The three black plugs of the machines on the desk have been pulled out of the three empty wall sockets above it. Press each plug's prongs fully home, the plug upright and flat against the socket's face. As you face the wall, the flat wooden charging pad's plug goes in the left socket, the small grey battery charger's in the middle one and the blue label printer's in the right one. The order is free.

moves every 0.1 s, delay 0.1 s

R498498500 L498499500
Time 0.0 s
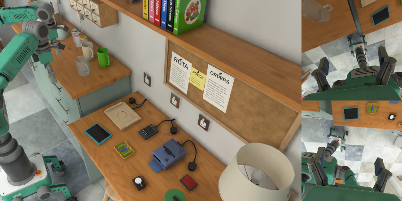C542 R391659475500600500549500413116e355639406 L369676561500600500549500413116e284636563

B499499502
B498497508
B496493517
R498499500 L498498500 B493489526
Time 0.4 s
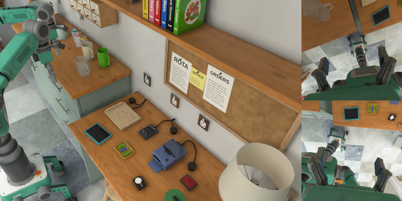C542 R391659476500600500550500413116e356640406 L368676561500600500550500413116e284636562

B491485535
R499499498 B489481543
B488478551
B486475558
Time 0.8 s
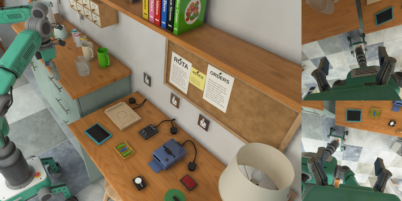C542 R391659481500600500559500420116e363640408 L359676564500600500559500419116e277636556

B484473565
B483470570
B482468575
B481466580
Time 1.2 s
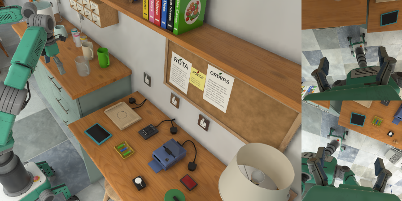C542 R391659490500600500573500432116e377640413 L344676565500600500573500432116e265636543

B480464583
B480463585
B480463587
B480463587
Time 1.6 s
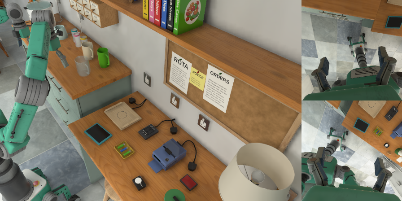C542 R390659500500600500586500449116e393640423 L328676564500600500586500449116e254636523

B480462587
B480463585
B480464583
B481466580
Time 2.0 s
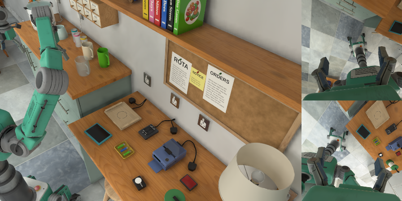C542 R384659512500600500597500475116e407640437 L308676556500600500597500474116e248636500

B482468576
B484470571
B485472565
B486475559
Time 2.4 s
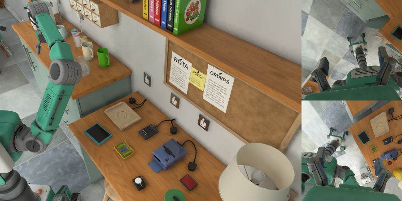C542 R378659521500600500600500496116e416640452 L294676547500600500600500495116e247636479

B487478551
B489482543
B491485535
B493489527
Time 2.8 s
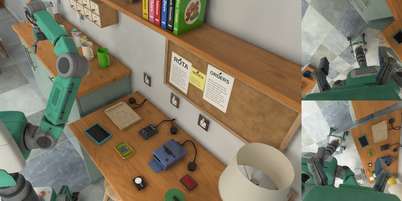C542 R373659525500600500600500510116e421639464 L286676540500600500600500509116e249636465

B495492518
B498496509
hold
hold
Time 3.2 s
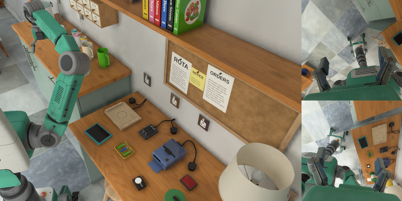C542 R371659526500600500599500514116e422639468 L283676537500600500599500514116e250636459

hold
hold
hold
hold
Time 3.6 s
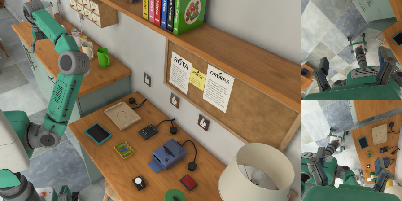C542 R371659526500600500599500514116e422639468 L283676537500600500599500514116e250636459

hold
hold
hold
R501501499500501500500
R504504501500504500500e506506507
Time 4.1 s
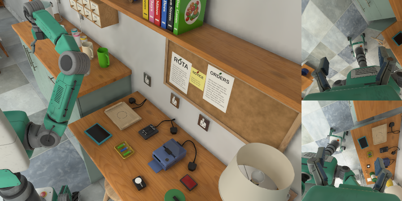C542 R371659526500600500599500514116e422640468 L283676537500600500599500514116e251636459

R510511505500508500500e512511510
R516518508500513499500e516512508
R523526512499518499500e517511504
R528532514499522499466
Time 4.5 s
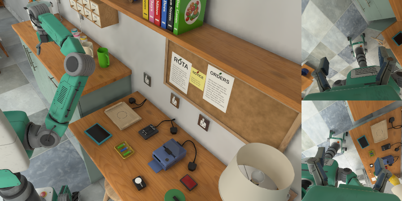C542 R376665529500600500600500500116e427643470 L283676537500600500599500514116e251637459

R531536516499525499500
R532537517500526499460
R533538518500527498460
R534538517500527498460
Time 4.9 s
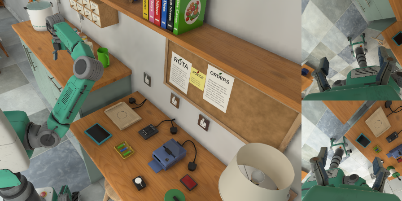C542 R390681537501600498594498465099e435648470 L283676537500600500599500514116e251636459

R533538517500527498482
R533538517500526498500e511511504
R533538518500527498500
R533538518500527497500
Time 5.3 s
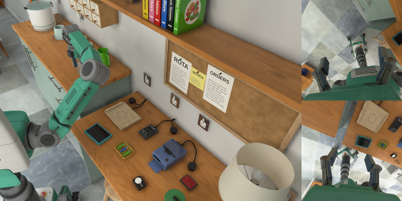C542 R404698544502600496573496432069e441653471 L283676537500600500599500514116e251636459

R533538518500527497500
R534538518501526497500
R534538517501526498500
R533538517501526497500
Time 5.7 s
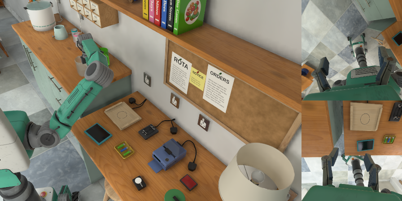C542 R419715552504600494542493410069e444658474 L283676537500600500599500514116e250636459

R533538517501527497500
R533538518501527497500
R533538518501526497500e497513520
R533537518501526497500
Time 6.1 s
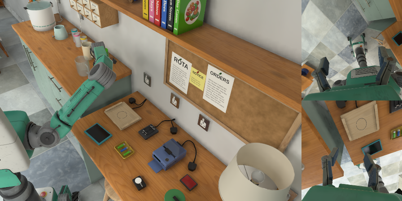C542 R431729559505600493509493401069e446664480 L283676537500600500599500514116e250636459

R533537518501526496500
R533538517501526496500
R533538518502526496500
R533537518502527497500
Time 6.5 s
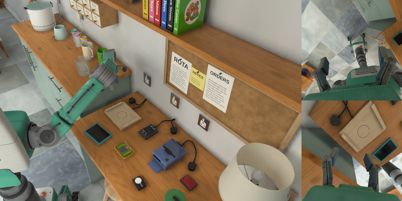C542 R447748567507599491467493406069e445671488 L283676537500600500599500514116e250636459

R533537518502527496500
R532537517502525496500
R528533516502523496500
R524528514502520497500
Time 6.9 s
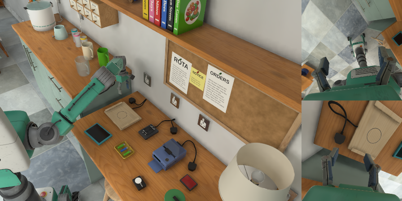C542 R461764575508599489435497424069e443682499 L283676537500600500599500514116e250636459

R517519510502514498500
R510511506501509498500
R503504503501504499500
hold
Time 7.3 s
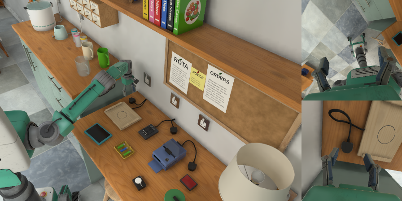C542 R469772579509599488421500438069e440693506 L284676537500600500599500514116e250636459

R499498499501500500500
hold
hold
hold
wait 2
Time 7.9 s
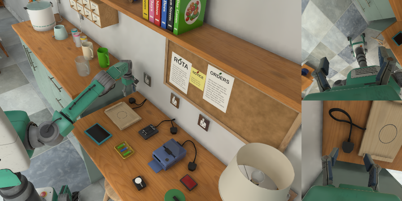C542 R469773579508599489421500438069e440694507 L283676537500600500599500514116e250636459

R498496497
R498495496
hold
hold
hold
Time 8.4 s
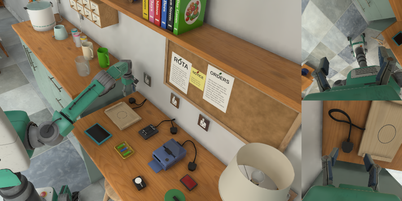C542 R468772579508599489421500438069e440693506 L283676537500600500599500514116e250636459

R499502499500500500492
R501508499501500501488
R503519500503500502500
R505528501504499503500
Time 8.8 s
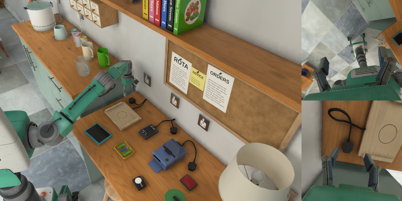C542 R468773579508599489421500438069e440694506 L283676537500600500599500514116e250636459

R505531501504499503500
R505528501503499502500
R502521499
R500515498e494513506
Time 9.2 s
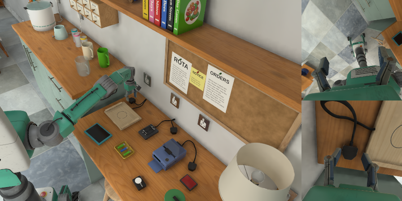C542 R471785580504600494422499438057e442702507 L283676537500600500599500514116e250636459

R498507498e495508504
hold
R499499498
hold
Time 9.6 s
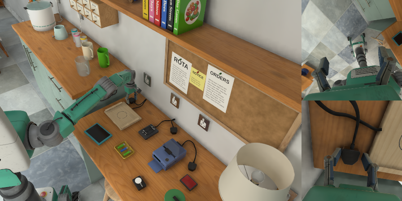C542 R471791580504600494422500437057e441705508 L283676537500600500599500514116e250636459

R499498498
R499497498500500500460
R499497498500500500460
R499497498501500500460
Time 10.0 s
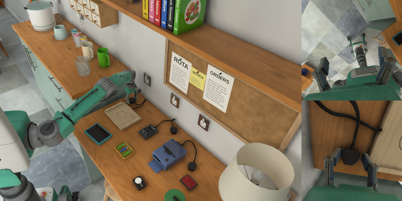C542 R471792580504600494422499437057e441705508 L283676537500600500599500514116e250636459

hold
hold
R498498498500500500460
R498498498500500500490
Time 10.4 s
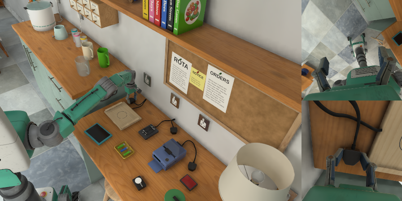C542 R471791580504600495422500437046e442705508 L283676537500600500599500514116e250636459

R498498498500500500490
R499498498500500500490
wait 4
R499496498
R499492498
R499486498501501499500
R498480498502502497500
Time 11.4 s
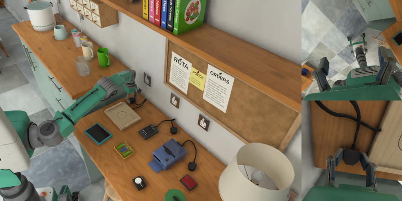C542 R471791580504600495422500437046e442704508 L283676537500600500599500514116e250636459

R498475498504505494500
R500474498506508491500
R501476497510511489500
R501479497513513486500e494464491
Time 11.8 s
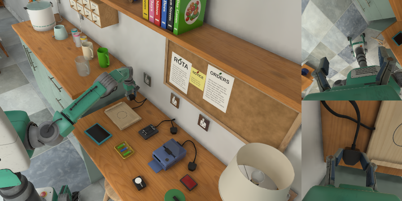C542 R471783580511599500418509443046e443695504 L283676537500600500599500514116e250636459

R501482497515514484500e484462495
R500483497517514484500
R501485497518513484500
R501485497519512484500
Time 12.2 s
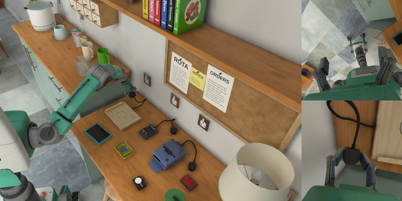C542 R472775579536592518414540467046e438678501 L283676537500600500599500514116e250636459

R501487497519511486500
R501488497518509488500
R502491496516508489500e404516542
R501492496514507491500e392542544
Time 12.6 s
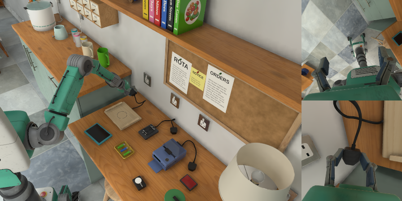C542 R473772579554578532420559489046e413668509 L283676537500600500599500514116e250636459

R499491498513506492500
R499489499514505492500
R500488498518506490500
R501487498522506489500
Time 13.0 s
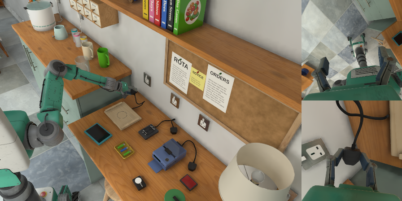C542 R474768578566562542428569511046e374688524 L283676537500600500599500514116e250636459

R500487499525506488500e455593498 Le501503505
R501487498526506489500e467592490
R502488496525505491500e479599482
R502488495524504492500e492604473
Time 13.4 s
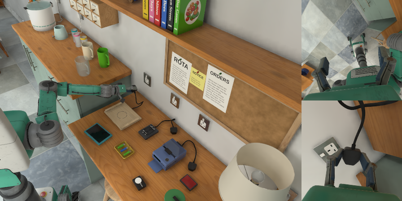C542 R474764578577536553440569540046e354723524 L283676537500600500599500514116e250636459

R501489496524502494500e504602466
R501489496526502496500e515592462
R502488495527501500500e521573465
R502487494527500504500e522552471
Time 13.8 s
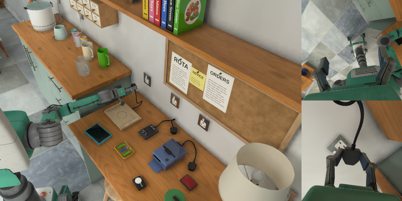C542 R474761577580512558446554564046e354761512 L283676537500600500599500514116e250636459

R503486493525500508500e518531481
R502487494522500512500e512516491
R502489495519500514500e506504500
R502490495516500515500e501495505
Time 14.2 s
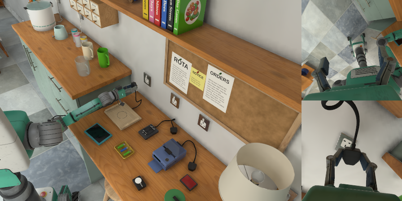C542 R475756575579503561440522577046e360776503 L283676537500600500599500514116e250636459

R501491495512500513500e499491507
R501493496508500510500e499491507
R500496497504501506500e499494505
R500497498502501503500e500496504
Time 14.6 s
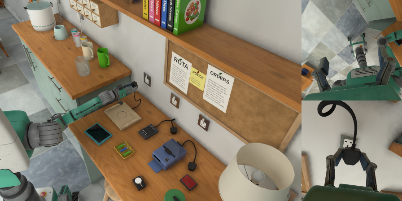C542 R476754574579506561438500579046e360774505 L283676537500600500599500514116e250636459

hold
R499497499
hold
hold
hold
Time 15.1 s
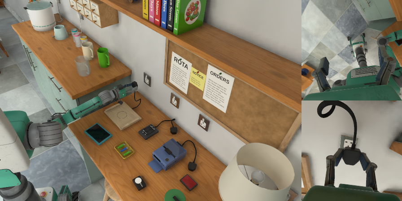C542 R476754574579507561439498579046e359773505 L283676537500600500599500514116e250636459

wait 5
R503498501
R508498504
R516499507
R521500510
R524500512
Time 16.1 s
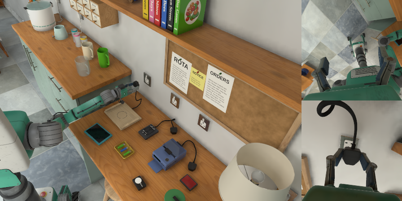C542 R478754575579507561439499579046e363773507 L283676537500600500599500514116e250636459

R525500512499500500500e527496509
R522499510e525496508
R518498509e521495507
R513497508e516495506
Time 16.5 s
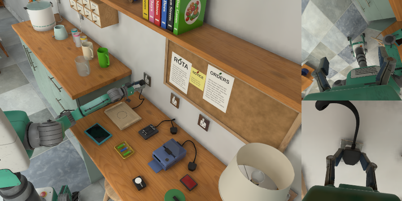C542 R490756581579508561439499579046e373771510 L283676537500600500599500514116e250636459

R510497507e514495505
R509497507e512495504
R509497506e512495504
R508497506e511495504
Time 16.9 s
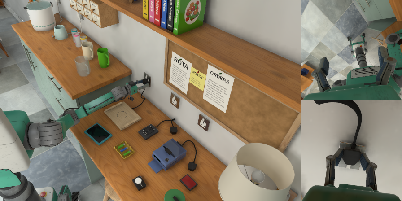C542 R495756584579508561439499579046e378769512 L283676537500600500599500514116e250636459

R510496507e511494505
Re510494505
R509497506501500500500
hold
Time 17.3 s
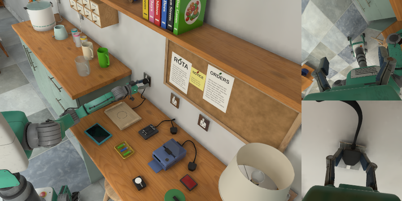C542 R495756584579508561439500579046e380769513 L282676537500600500599500514116e250636459

hold
R509497506
hold
R508497505
R505497503
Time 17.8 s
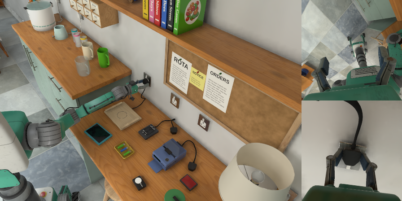C542 R495756585579508560439500580046e380768513 L282676537500600500599500514116e251636459

R501496500
R498496497
R495496495
R495496495
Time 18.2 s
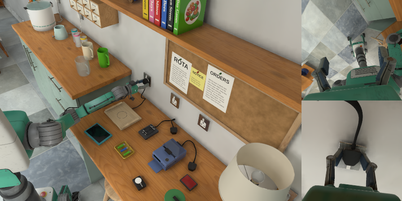C542 R495756585579508560439500580046e379768513 L284676537500600500599500514116e251636460

hold
hold
R494496495
R494496495501500500522
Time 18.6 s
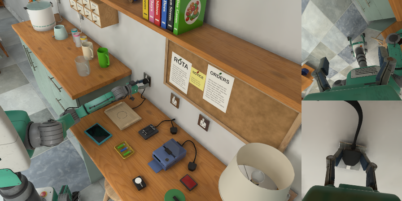C542 R495756585579508560439500580046e378768513 L284676537500600500599500514116e250636459

hold
hold
hold
hold
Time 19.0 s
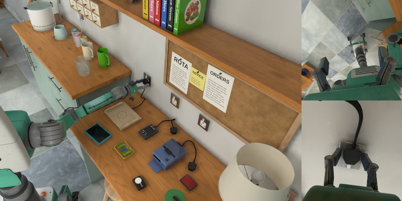C542 R494755584579508560439500580065e377769513 L283676537500600500599500514116e250636459

hold
hold
hold
hold
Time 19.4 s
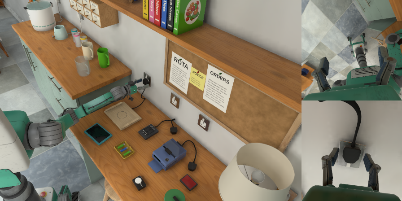C542 R494755584579508560439499580068e377769513 L283676537500600500599500514116e250636459

hold
hold
R498497497500499501500
R496495496499498502500
R492492493496497504500e498497502
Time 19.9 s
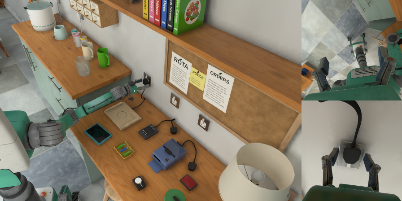C542 R494755584579508560439499580068e377769512 L283676537500600500599500514116e250636459

R489488490493495507500
R487483485490493510500
R488479482488491512500
R493479477485489513500e513477515
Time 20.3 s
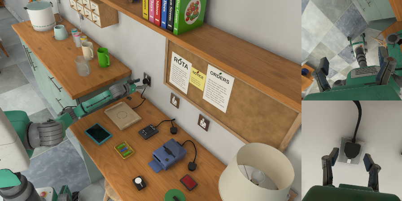C542 R490752580573521565434500575068e375766514 L283676537500600500599500514116e250636459

R500484471483489512500e520471517
R509494462482489510500e525469517
R516503456482488508500e528464517
R523511450482487506500e533458516
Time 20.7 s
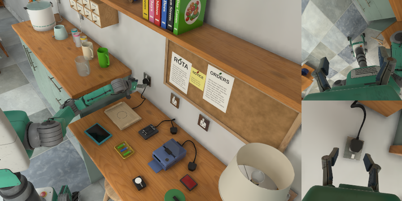C542 R489746571560544567425503566068e381755521 L283676537500600500599500514116e250636459

R527515448482486505500e538452514
R530518447482486505500e546461507
R532519449482485505500e555471499
R535519450483485505500e559473493
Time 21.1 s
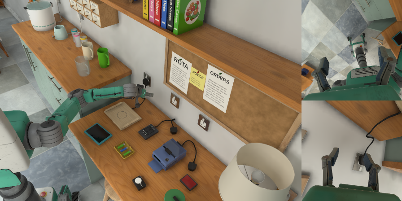C542 R500752548541566562412511546068e397738526 L283676537500600500599500514116e250636459

R537518452484484505500e560471488
R539517454485484506500e564478480
R540517457486483506500e565494471
R542517459486483506500e566494464
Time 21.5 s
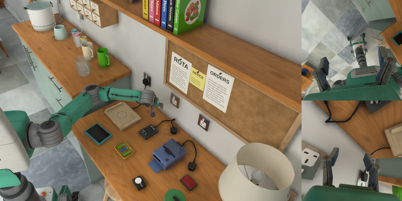C542 R515761529522582553403512522068e422727520 L283676537500600500599500514116e250636459

R542517461487484506500e562493459
R539514465490485505500e557495455
R534511470492487504500e549500454
R525507479494491503500
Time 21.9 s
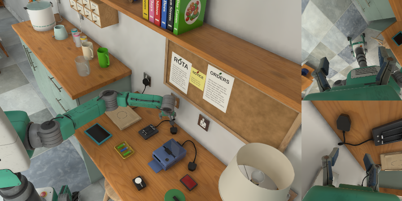C542 R532769513502592540400504497068e447725504 L284676537500600500599500514116e250636459

R516504487496494502500
R507500494
R502498497
hold
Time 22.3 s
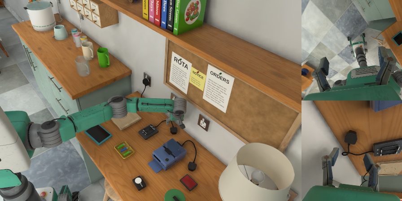C542 R540772507495594534401499486068e458724492 L283676537500600500599500514116e250636459

hold
R499498499500500500500
hold
hold
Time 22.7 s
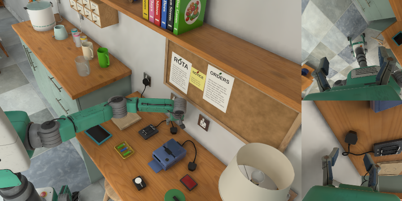C542 R540772507495594534401500486068e458724492 L283676537500600500599500514116e250636459

hold
R499503500500501500497
R499509500500502500500
R500520501500503500500
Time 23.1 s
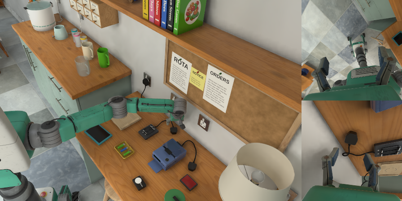C542 R541773507495594534401500487068e458725491 L283676537500600500599500514116e250636459

R501528502500505500500
R502532504500505499500e503518494
R501529504500504499500
R499522503
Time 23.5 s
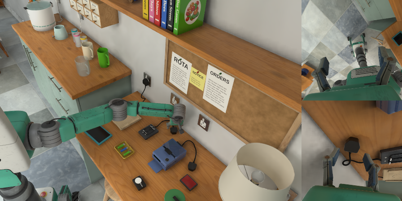C542 R542785508497594534400500493065e458729491 L283676537500600500599500514116e250636459

R498514502
R498507501
R498502500
hold
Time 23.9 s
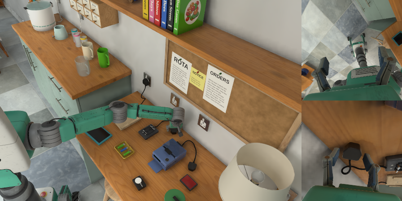C542 R542792510498594534400500494065e458732490 L283676537500600500599500514116e250636459

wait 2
R499498499500500500460
R499498499500500500460
R499498499500500500460
R498497499500500500460
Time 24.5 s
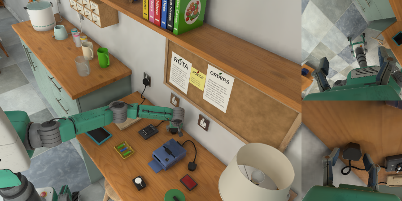C542 R542792510498594534400500494063e458733490 L283676537500600500599500514116e250636459

R498497499500500500460
R498498499500500500490
R499498498500500500490
R499498498500500500490
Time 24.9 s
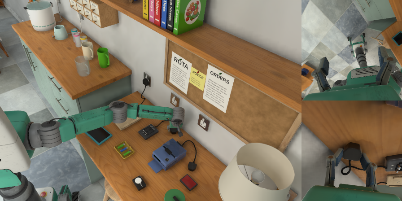C542 R542792510498594534400500494046e458733490 L283676537500600500599500514116e250636459

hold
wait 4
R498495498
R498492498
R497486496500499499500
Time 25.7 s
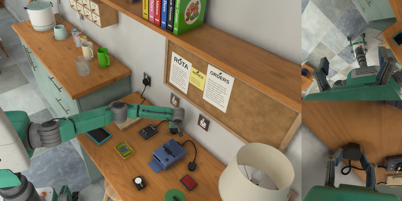C542 R542792510498594534400500494046e458732490 L283676537500600500599500514116e250636459

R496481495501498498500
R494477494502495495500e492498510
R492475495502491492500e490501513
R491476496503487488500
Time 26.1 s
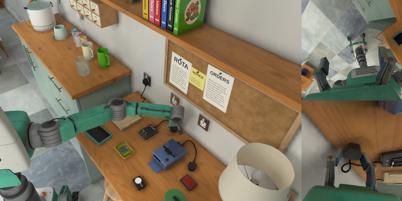C542 R541785508500594535400503491047e455730494 L283676537500600500599500514116e250636459

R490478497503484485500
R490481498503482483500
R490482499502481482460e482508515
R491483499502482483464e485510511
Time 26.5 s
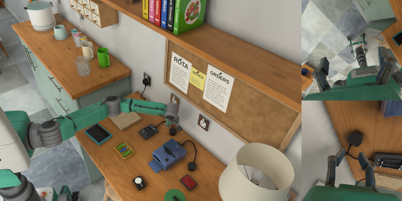C542 R537777507511591540407524471036e448731502 L283676537500600500599500514116e250636459

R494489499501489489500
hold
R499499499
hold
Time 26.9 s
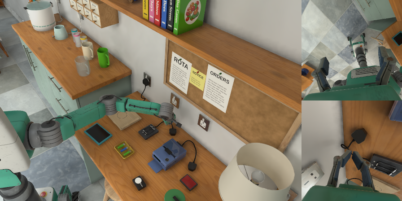C542 R535773507519588544419539456000e443733506 L283676537500600500599500514116e250636459

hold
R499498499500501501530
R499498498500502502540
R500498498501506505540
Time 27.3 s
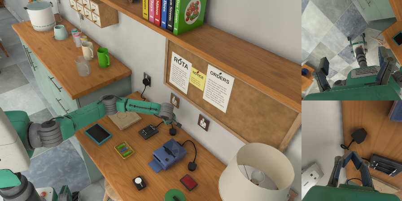C542 R535773507518588544418538457000e443733506 L283676537500600500599500514116e250636459

R501499497501509508540
R502500496502513511540
R502500494501516513528
R502500494501518515500e513492489
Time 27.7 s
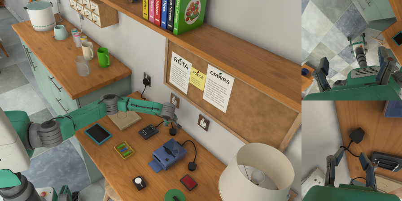C542 R535774507514589543410530468055e446731504 L283676537500600500599500514116e250636459

R502500495501518515500e515495487
R502500495500517514500e514496487
R501499495500514512500
R500499496500510509500
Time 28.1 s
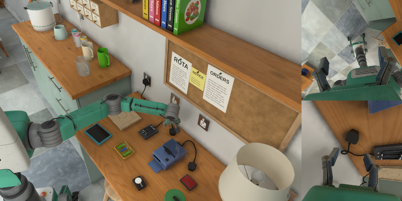C542 R537775505506591541401510492068e450727500 L283676537500600500599500514116e250636459

R500499497500507506500
R499498498500504503500
R499498499
hold
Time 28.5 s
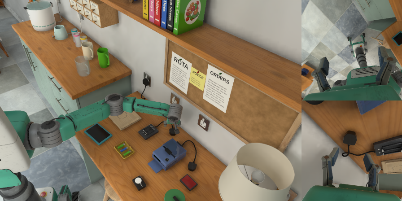C542 R537775504501591541400500503068e453726498 L283676537500600500599500514116e250636459

R499498499
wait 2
R500502499499500500497
R502507501
R504517503497500500500
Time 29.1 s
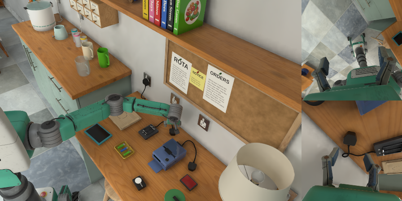C542 R537776504501592540400500504068e453726498 L283676537500600500599500514116e250636459

R505524504495500500500e505514491
R504526505496500500500e504515491
R503524504497500500500e504512491
R501518503e504511492
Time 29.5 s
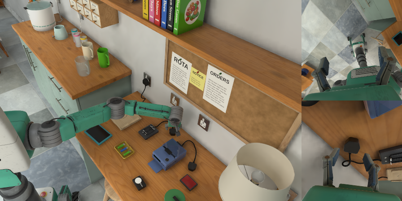C542 R540786506501594535400500504065e454730495 L283676537500600500599500514116e250636459

R500512502e502508494
R499506501
hold
hold
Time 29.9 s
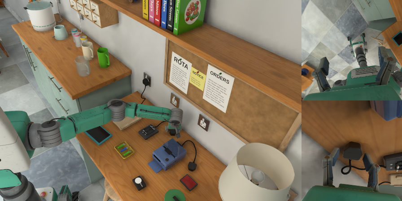C542 R540792507501594534400500504065e455733494 L283676537500600500599500514116e250636459

R499498499500500499460
R499498499500500499460
R499498499500500500460
hold
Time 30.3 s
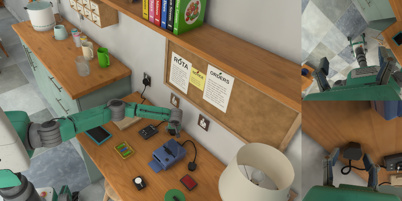C542 R540792507502594534400500504065e454733494 L283676537500600500599500514116e250636459

hold
R498498498500500500460
R498498499500500500490
R499498499500500500490
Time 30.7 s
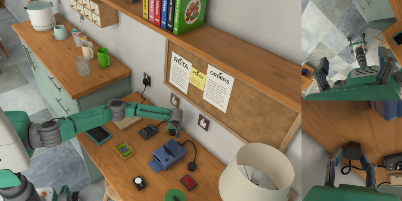C542 R540792507501594534400500504046e455733494 L283676537500600500599500514116e250636459

R499498499501500500490
hold
hold
hold
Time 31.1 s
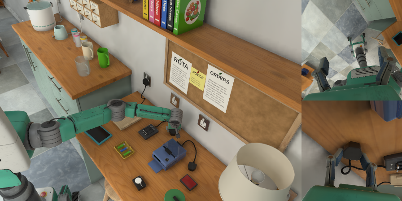C542 R540792507501594535400500504046e455733494 L283676537500600500599500514116e250636459

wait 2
R499496499
R499493498
R498486497500499499500
R498480497500497497500
R497476498501494494500
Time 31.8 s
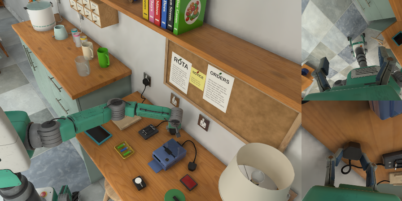C542 R540790507501594535400500503046e455732494 L284676537500600500599500514116e250636459

R497475498502490491500e493498508
R496476500502486488500e491501510
R496479502502483485500e490503511
R495481504502481483500e486504513
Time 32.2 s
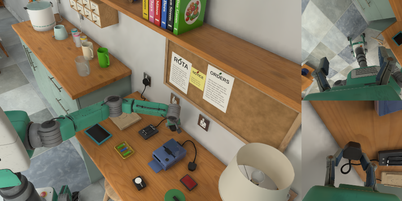C542 R539780507509592537402515487046e451730499 L283676537500600500599500514116e250636459

R495481504502481482500e487504512
R495482504501481482500e488507510
R496483503501481481500e488507509
R496484504500481480500e488510508
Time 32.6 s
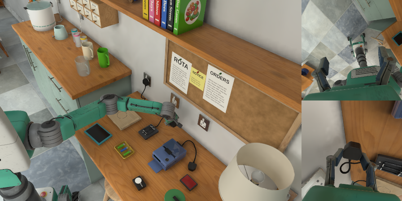C542 R538773509522588543416539462046e444731505 L283676537500600500599500514116e250636459

R496483504499481480500e488511507
R495483504497482480500e489512506
R496484503497483480500e487505508
R496484504497483479500e487500509
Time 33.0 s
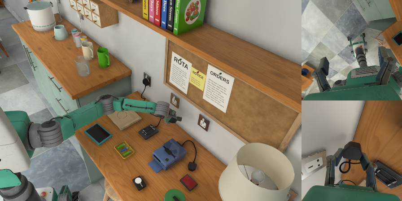C542 R536767511534581548443558442046e439736509 L283676537500600500599500514116e250636459

R495484504496483479500e487495510
R495485503495484479500e485497510
R495486504494485478500e487497509
R496486503493485478500e486495509
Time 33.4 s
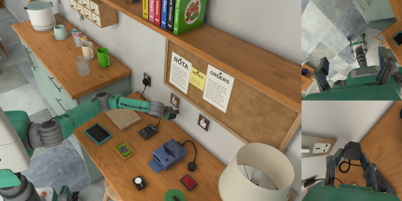C542 R535762513545572552478566428046e432734513 L283676537500600500599500514116e250636459

R496486504493486478500e485491510
R496487503492487478500e485489510
R495488503491487478500e486489509
R495487504491488478500e485495508
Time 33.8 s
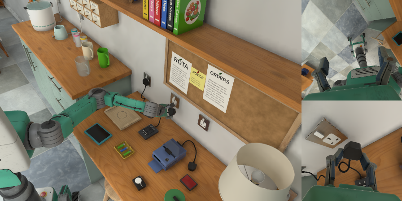C542 R534757515556562555513559420046e426731518 L283676537500600500599500514116e250636459

R495488504490489477500e487500506
R495489504490489477500e487505505
R496488503489490477500e488506504
R496489503489491477500e489507503
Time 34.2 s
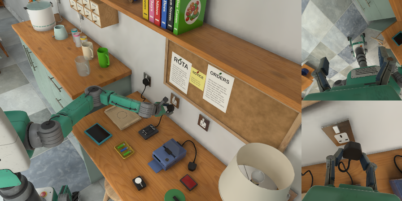C542 R532753517565551557542538418046e420730521 L283676537500600500599500514116e250636459

R496489503489492478500e487515502
R496490503489493480500e488508503
R496491502490494482500e492479506
R497493501493496487500e496458507
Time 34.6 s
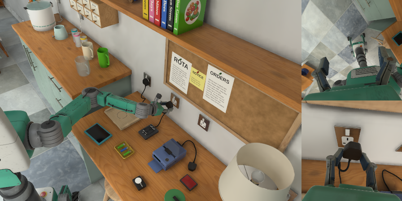C542 R531750519572539557558509419046e415733522 L283676537500600500599500514116e250636459

R497494500496498492500e499462504
R498496499497499496500e501478501
R499497499e501491500
Re500500500
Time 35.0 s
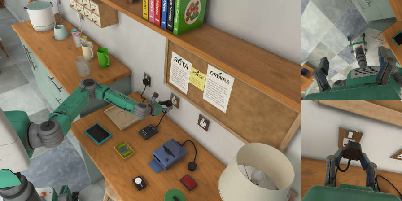C542 R530748519575535557561498421046e414719524 L283676537500600500599500514116e250636459

hold
hold
hold
hold
R501500502500500499500e504493499
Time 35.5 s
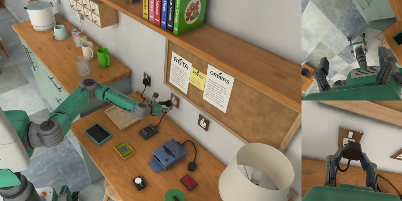C542 R530749519575535557561498421046e414719524 L283676537500600500599500514116e250635459

R503504505e506487498
R506510510e510476496
R508513514e516464492
R509513516e519463489
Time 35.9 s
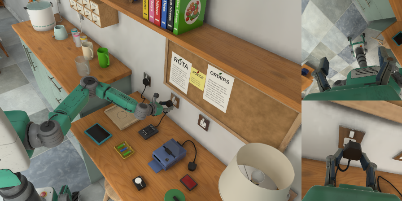C542 R532751522575534557561498421046e416713523 L283676537500600500599500514116e250636459

R509509514500500500500e520472488
R509504511e515485491
R509499508
R509498507
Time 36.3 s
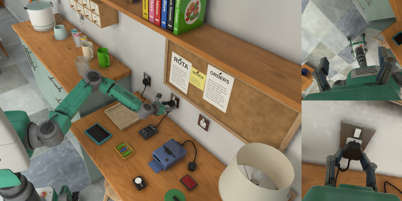C542 R536756528575534557561498421046e422701519 L283676537500600500599500514116e250636459

R508497506
R509497507
R511497508
hold
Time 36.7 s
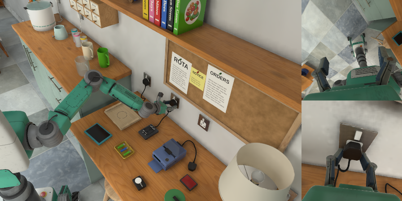C542 R538756529575535557561498421046e424701518 L282676537500600500599500514116e250636459

R510498508
R509498507
hold
hold
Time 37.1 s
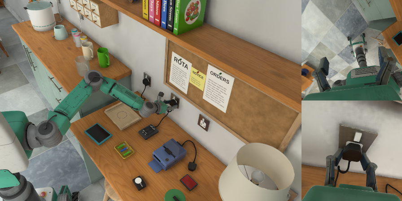C542 R539756530575535557561498421046e425701518 L282676537500600500599500514116e251636460

R505498503
R502498501
R499498498
R496497497
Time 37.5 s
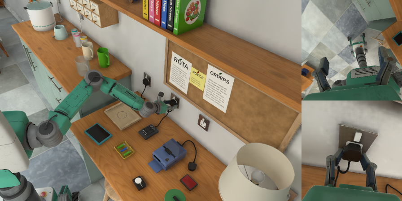C542 R539756530575535557561498421046e425701518 L283676537500600500599500514116e251636460

R496497496
hold
hold
R496497496500500499522
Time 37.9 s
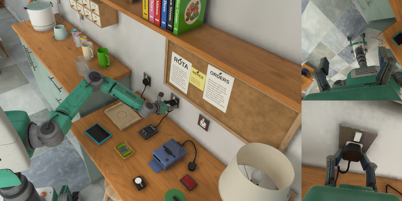C542 R539756530575534557561498421046e424701519 L284676537500600500599500514116e250636459

hold
hold
hold
hold
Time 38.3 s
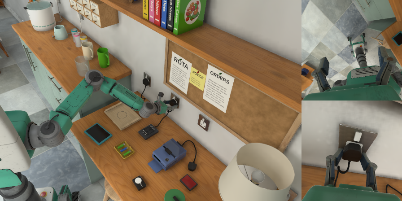C542 R538756530575534557561498421053e423701519 L284676537500600500599500514116e250636459

hold
hold
R500499499
hold
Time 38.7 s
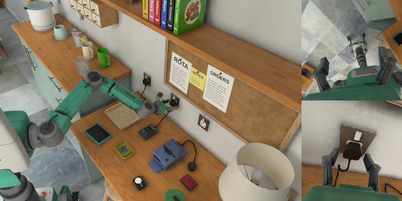C542 R538756529575534557561498421068e423701519 L283676537500600500599500514116e250636459

hold
hold
R497497498
R495496496
R490494491
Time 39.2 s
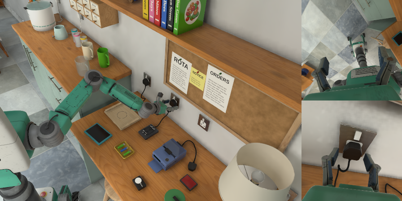C542 R538756529575534557561498421068e423701519 L283676537500600500599500514116e250636459

R486492486500500502500
R483490482501500506500
R484490479501500510500
R488492475501502515500
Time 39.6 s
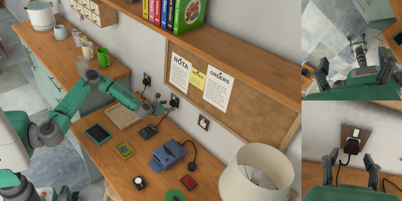C542 R533754525574536557561500421068e420697519 L283676537500600500599500514116e250636459

R493494474502503520500
R498495474503504524500
R500496475503506526500
R501497475503508527500
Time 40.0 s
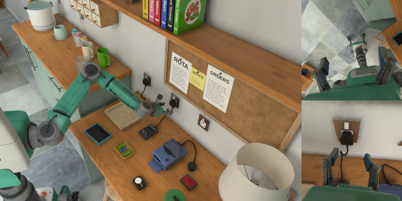C542 R529752515564552556556518419068e425683512 L283676537500600500599500514116e250636459

R501497475503510526500
R501497475503512525500
R501497476503514524500
R502497476503515523500
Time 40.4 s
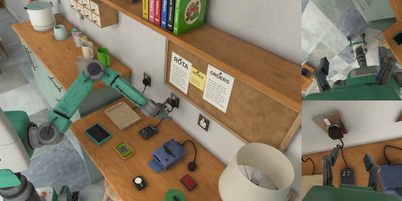C542 R530751505549571551533540414068e432672501 L283676537500600500599500514116e250636459

R502498476503517522500e516503490
R502498476503518521500e515507492
R502498477503519521500e516508492
R503499477504520519500e517508490
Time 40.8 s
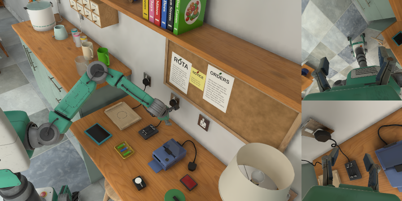C542 R531751496536582545499549413068e438672496 L283676537500600500599500514116e250636459

R504499477504521518500e517508490
R504500477505522517500e516509490
R505499477505522516500e516509490
R506501477505523515500
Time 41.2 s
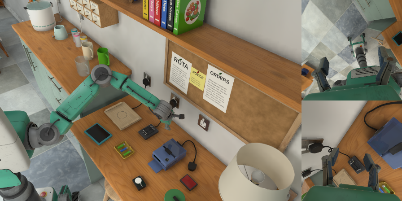C542 R533751486526587541460548422068e444674492 L283676537500600500599500514116e250636459

R507502476505524514500
R507503476506524513500
R508502476506524512500
R509504476506524511500
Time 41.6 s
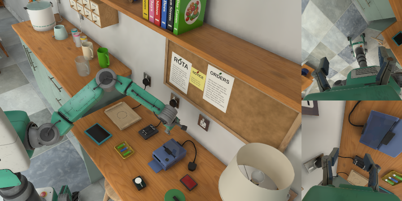C542 R536753477521589540428542444068e450676487 L283676537500600500599500514116e250636459

R511505476507525510500e516514487
R512507474508525510500
R514509473508525510500
R517512471508524509500
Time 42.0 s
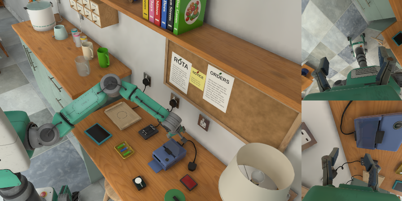C542 R540756467522588541408533478068e456681481 L283676537500600500599500514116e250636459

R520514469508524509500
R524518466508524510500
R527520464508522511500
R527522465506518512500
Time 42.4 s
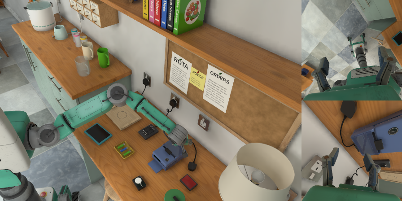C542 R547761457523587543403522509068e465688470 L283676537500600500599500514116e250636460

R525521469504514511500
R519516477501510508500
R512510485500506505500
R505502493500503502500
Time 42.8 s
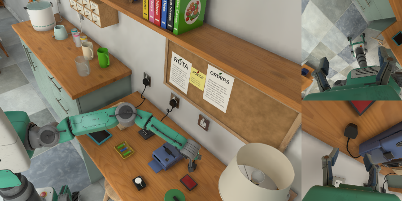C542 R559771442518588544406502535068e474705454 L284676537500600500599500514116e250636460

R500500496
hold
R499498499500500500500
hold
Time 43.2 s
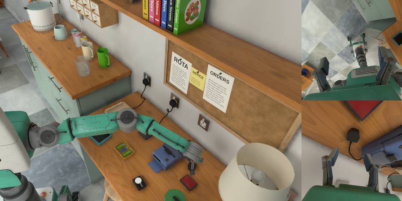C542 R561773440518588543407500537068e474709451 L283676537500600500599500514116e250636460

hold
hold
R499502499499501500497
R499508500497502501500
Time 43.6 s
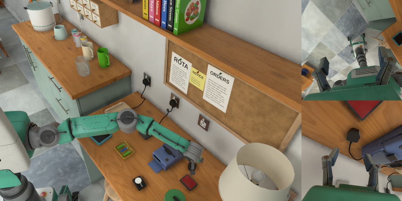C542 R561773440517588543407500538068e474709451 L283676537500600500599500514116e250636460

R500519502494503502500
R502528503492504503500
R502531503493504503500
R501528503495503503500
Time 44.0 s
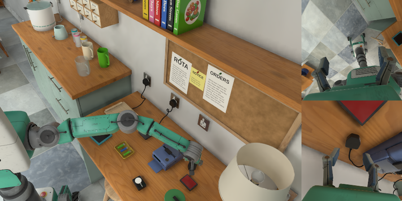C542 R562782442516592535409500542065e475711451 L283676537500600500599500514116e250636460

R500521503497502501500
R500514503
R499506502
R498502500
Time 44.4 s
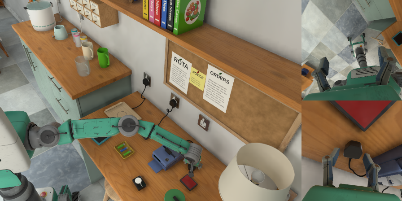C542 R563791443515594531410500544065e475716449 L283676537500600500599500514116e250636460

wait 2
R498498499500500500460
R498498499500500500460
R498498499500500500460
hold
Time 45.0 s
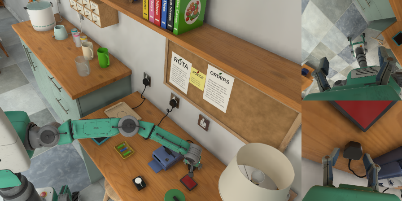C542 R563792443515594531410500544065e475716448 L283676537500600500599500514116e250636460

R498498499500500500460
R498498499500500500460
R498498499500500500490
R498498499500500500490
R498498499500500500490
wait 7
R497498499
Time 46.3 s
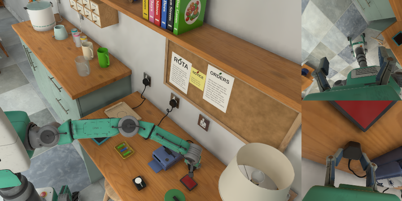C542 R563792443515594531410500544046e475716448 L283676537500600500599500514116e250636460

hold
hold
hold
R498496499
R498493498
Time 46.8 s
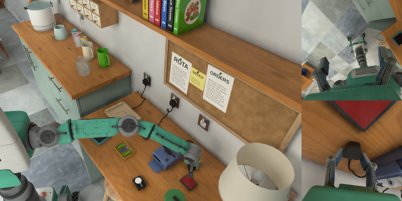C542 R562792443515594531410500544046e475716448 L283676537500600500599500514116e250636460

R498486498500499499500
R497480498500497498500
R497475500500493495500
R498475502500488492500
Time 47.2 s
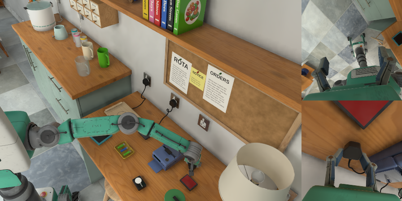C542 R562786443516594531409502541046e475713450 L283676537500600500599500514116e250636460

R499477505500484489500
R499480507500481487500
R500482508499479485500
R501482509498478483500
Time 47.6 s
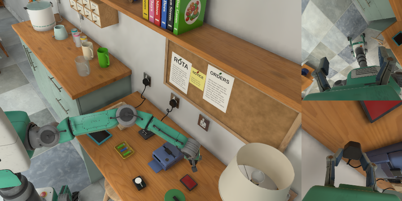C542 R562779445522591535404515523046e473705455 L283676537500600500599500514116e250636460

R500483509498478483500
R500483509497478483500
R500484509497478482500
R501484509496479482500
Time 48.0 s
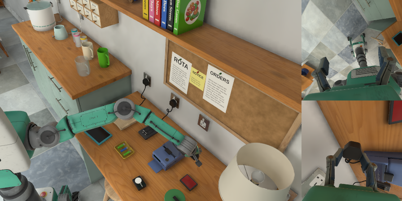C542 R563772449533585540410541488046e471698459 L283676537500600500599500514116e250636460

R500485509495480482500
R500485509494480481500
R500485509494480481500
R501485509494480481500
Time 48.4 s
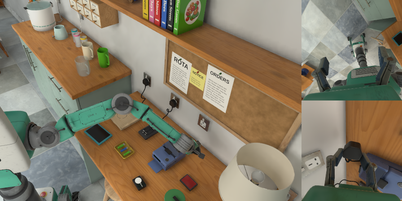C542 R564767454543578545431561460046e469692462 L283676537500600500599500514116e250636460

R500486509493481480500
R500486509492482480500
R500487509492483480500
R500487509491483480500
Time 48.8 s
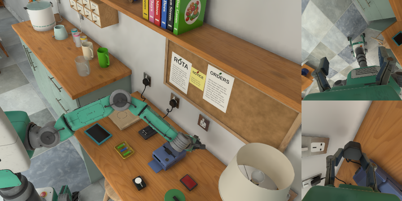C542 R565762458551570549463570439046e467688464 L283676537500600500599500514116e250636460

R501488508490484479500
R501487509490484479500
R500488509490485479500
R500489509489485478500
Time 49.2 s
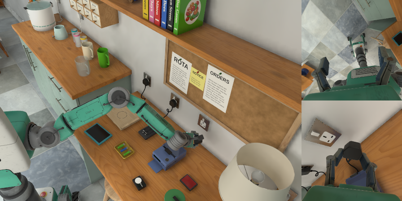C542 R565758461558562552494567426046e465685466 L283676537500600500599500514116e250636460

R500489509488486478500
R500489509488487478500
R500489508488488478500
R500490509487488478500
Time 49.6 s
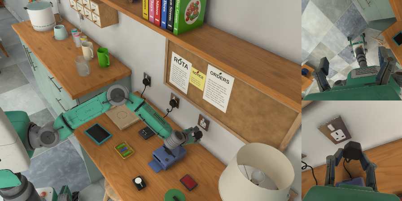C542 R566754466566551555532547418046e464683468 L283676537500600500599500514116e250636460

R501490509487489478500
R501490508487490478500
R500491507488491480500
R500492506489493483500
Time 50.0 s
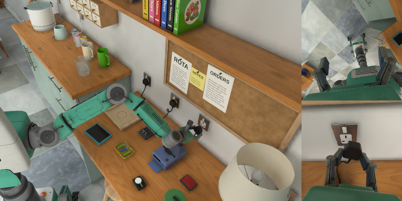C542 R567751470572540557555518418046e463683471 L283676537500600500599500514116e250636460

R500494504492495487500
R499495502495497492500
R499497501498498496500
hold
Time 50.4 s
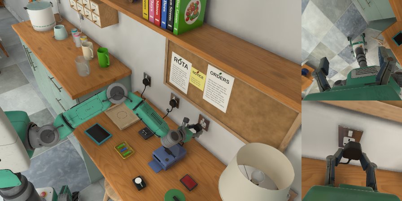C542 R567749472574534558561500421046e462685473 L283676537500600500599500514116e250636460

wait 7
R499497498
hold
hold
R499498499
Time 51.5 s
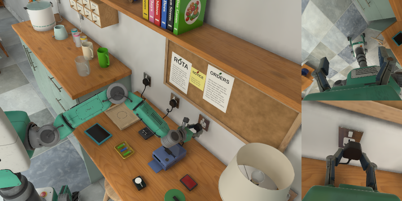C542 R567749472574534558562500421046e462685473 L283676537500600500599500514116e250636460

hold
R499498500
R501500502
R503503505499500499500
R505509510
R508513515
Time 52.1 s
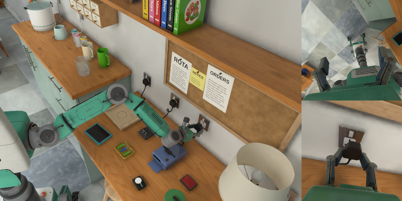C542 R568750474574534558562499421046e463686473 L283676537500600500599500514116e250636460

R510512516500500499500
R510509514
R508503511
R508500508
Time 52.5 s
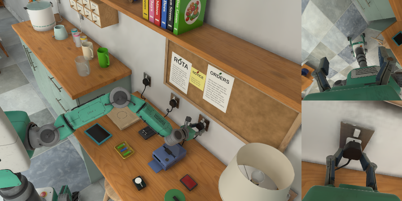C542 R573756480574533558562498421046e465690472 L283676537500600500599500514116e250636460

R508497507
R508497507
R509497507
R510497508
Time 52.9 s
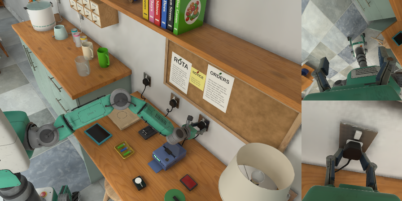C542 R575756482574534558562498422046e466692471 L282676537500600500599500514116e250636459

R510497508
R510497508
R510497508
hold
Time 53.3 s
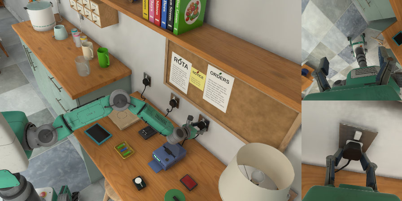C542 R575756482574534558562499421046e466693470 L282676537500600500599500514116e250637460

hold
hold
R505497504
R502497501
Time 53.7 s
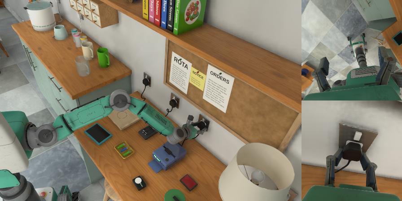C542 R575756482574534558562499421046e467693470 L283676537500600500599500514116e251637460

R499497499
R496498497
R496498497
hold
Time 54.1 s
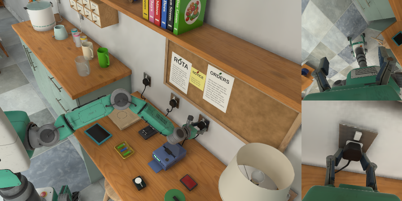C542 R575756482574534558562499422046e466692471 L284676537500600500599500514116e251637460

hold
hold
R496498496500500499522
hold
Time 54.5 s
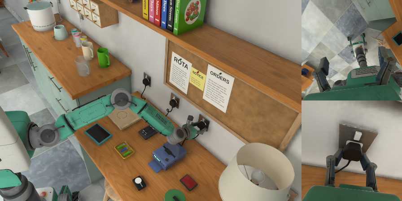C542 R575756482574533558562499422046e466691471 L284676537500600500599500514116e250636459

hold
hold
hold
hold
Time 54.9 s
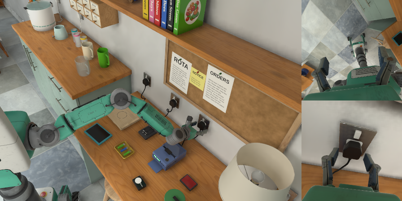C542 R574756482574533558562498421068e465691471 L283676537500600500599500514116e249636459

R499498499
R498498498
R496497496
R491494493
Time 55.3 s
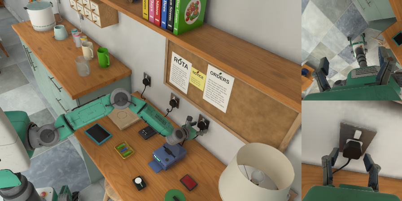C542 R574756481574533558562498421068e465691471 L283676537500600500599500514116e250636459

R486492489
R480489484
R475487480
R471483477
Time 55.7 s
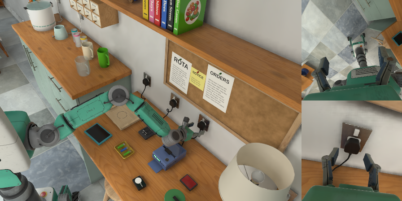C542 R568753477575533558562498421068e463688473 L283676537500600500599500514116e250636460

R469481475
R469481475
R472483477500500501500
R480487483
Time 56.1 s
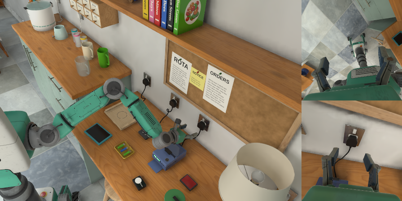C542 R556746467575533558562498421068e459680476 L283676537500600500599500514116e250636460

R487490489
R493495494
R497497497
hold
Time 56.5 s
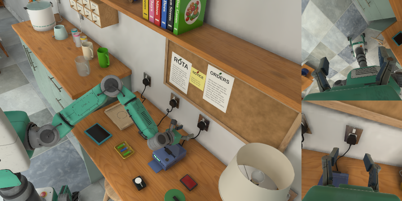C542 R551744463574534558562499421068e457677477 L283676537500600500599500514116e250636460

hold
hold
hold
hold
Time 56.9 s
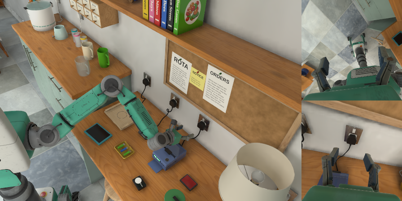C542 R551744463574534558562499421068e457677477 L283676537500600500599500514116e250636460

hold
hold
hold
hold
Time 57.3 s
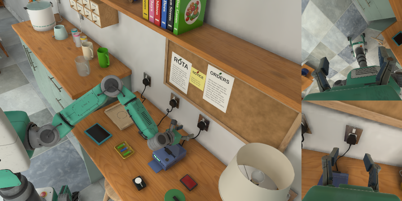C542 R551744463574534558562499421068e457677477 L283676537500600500599500514116e250636460

done
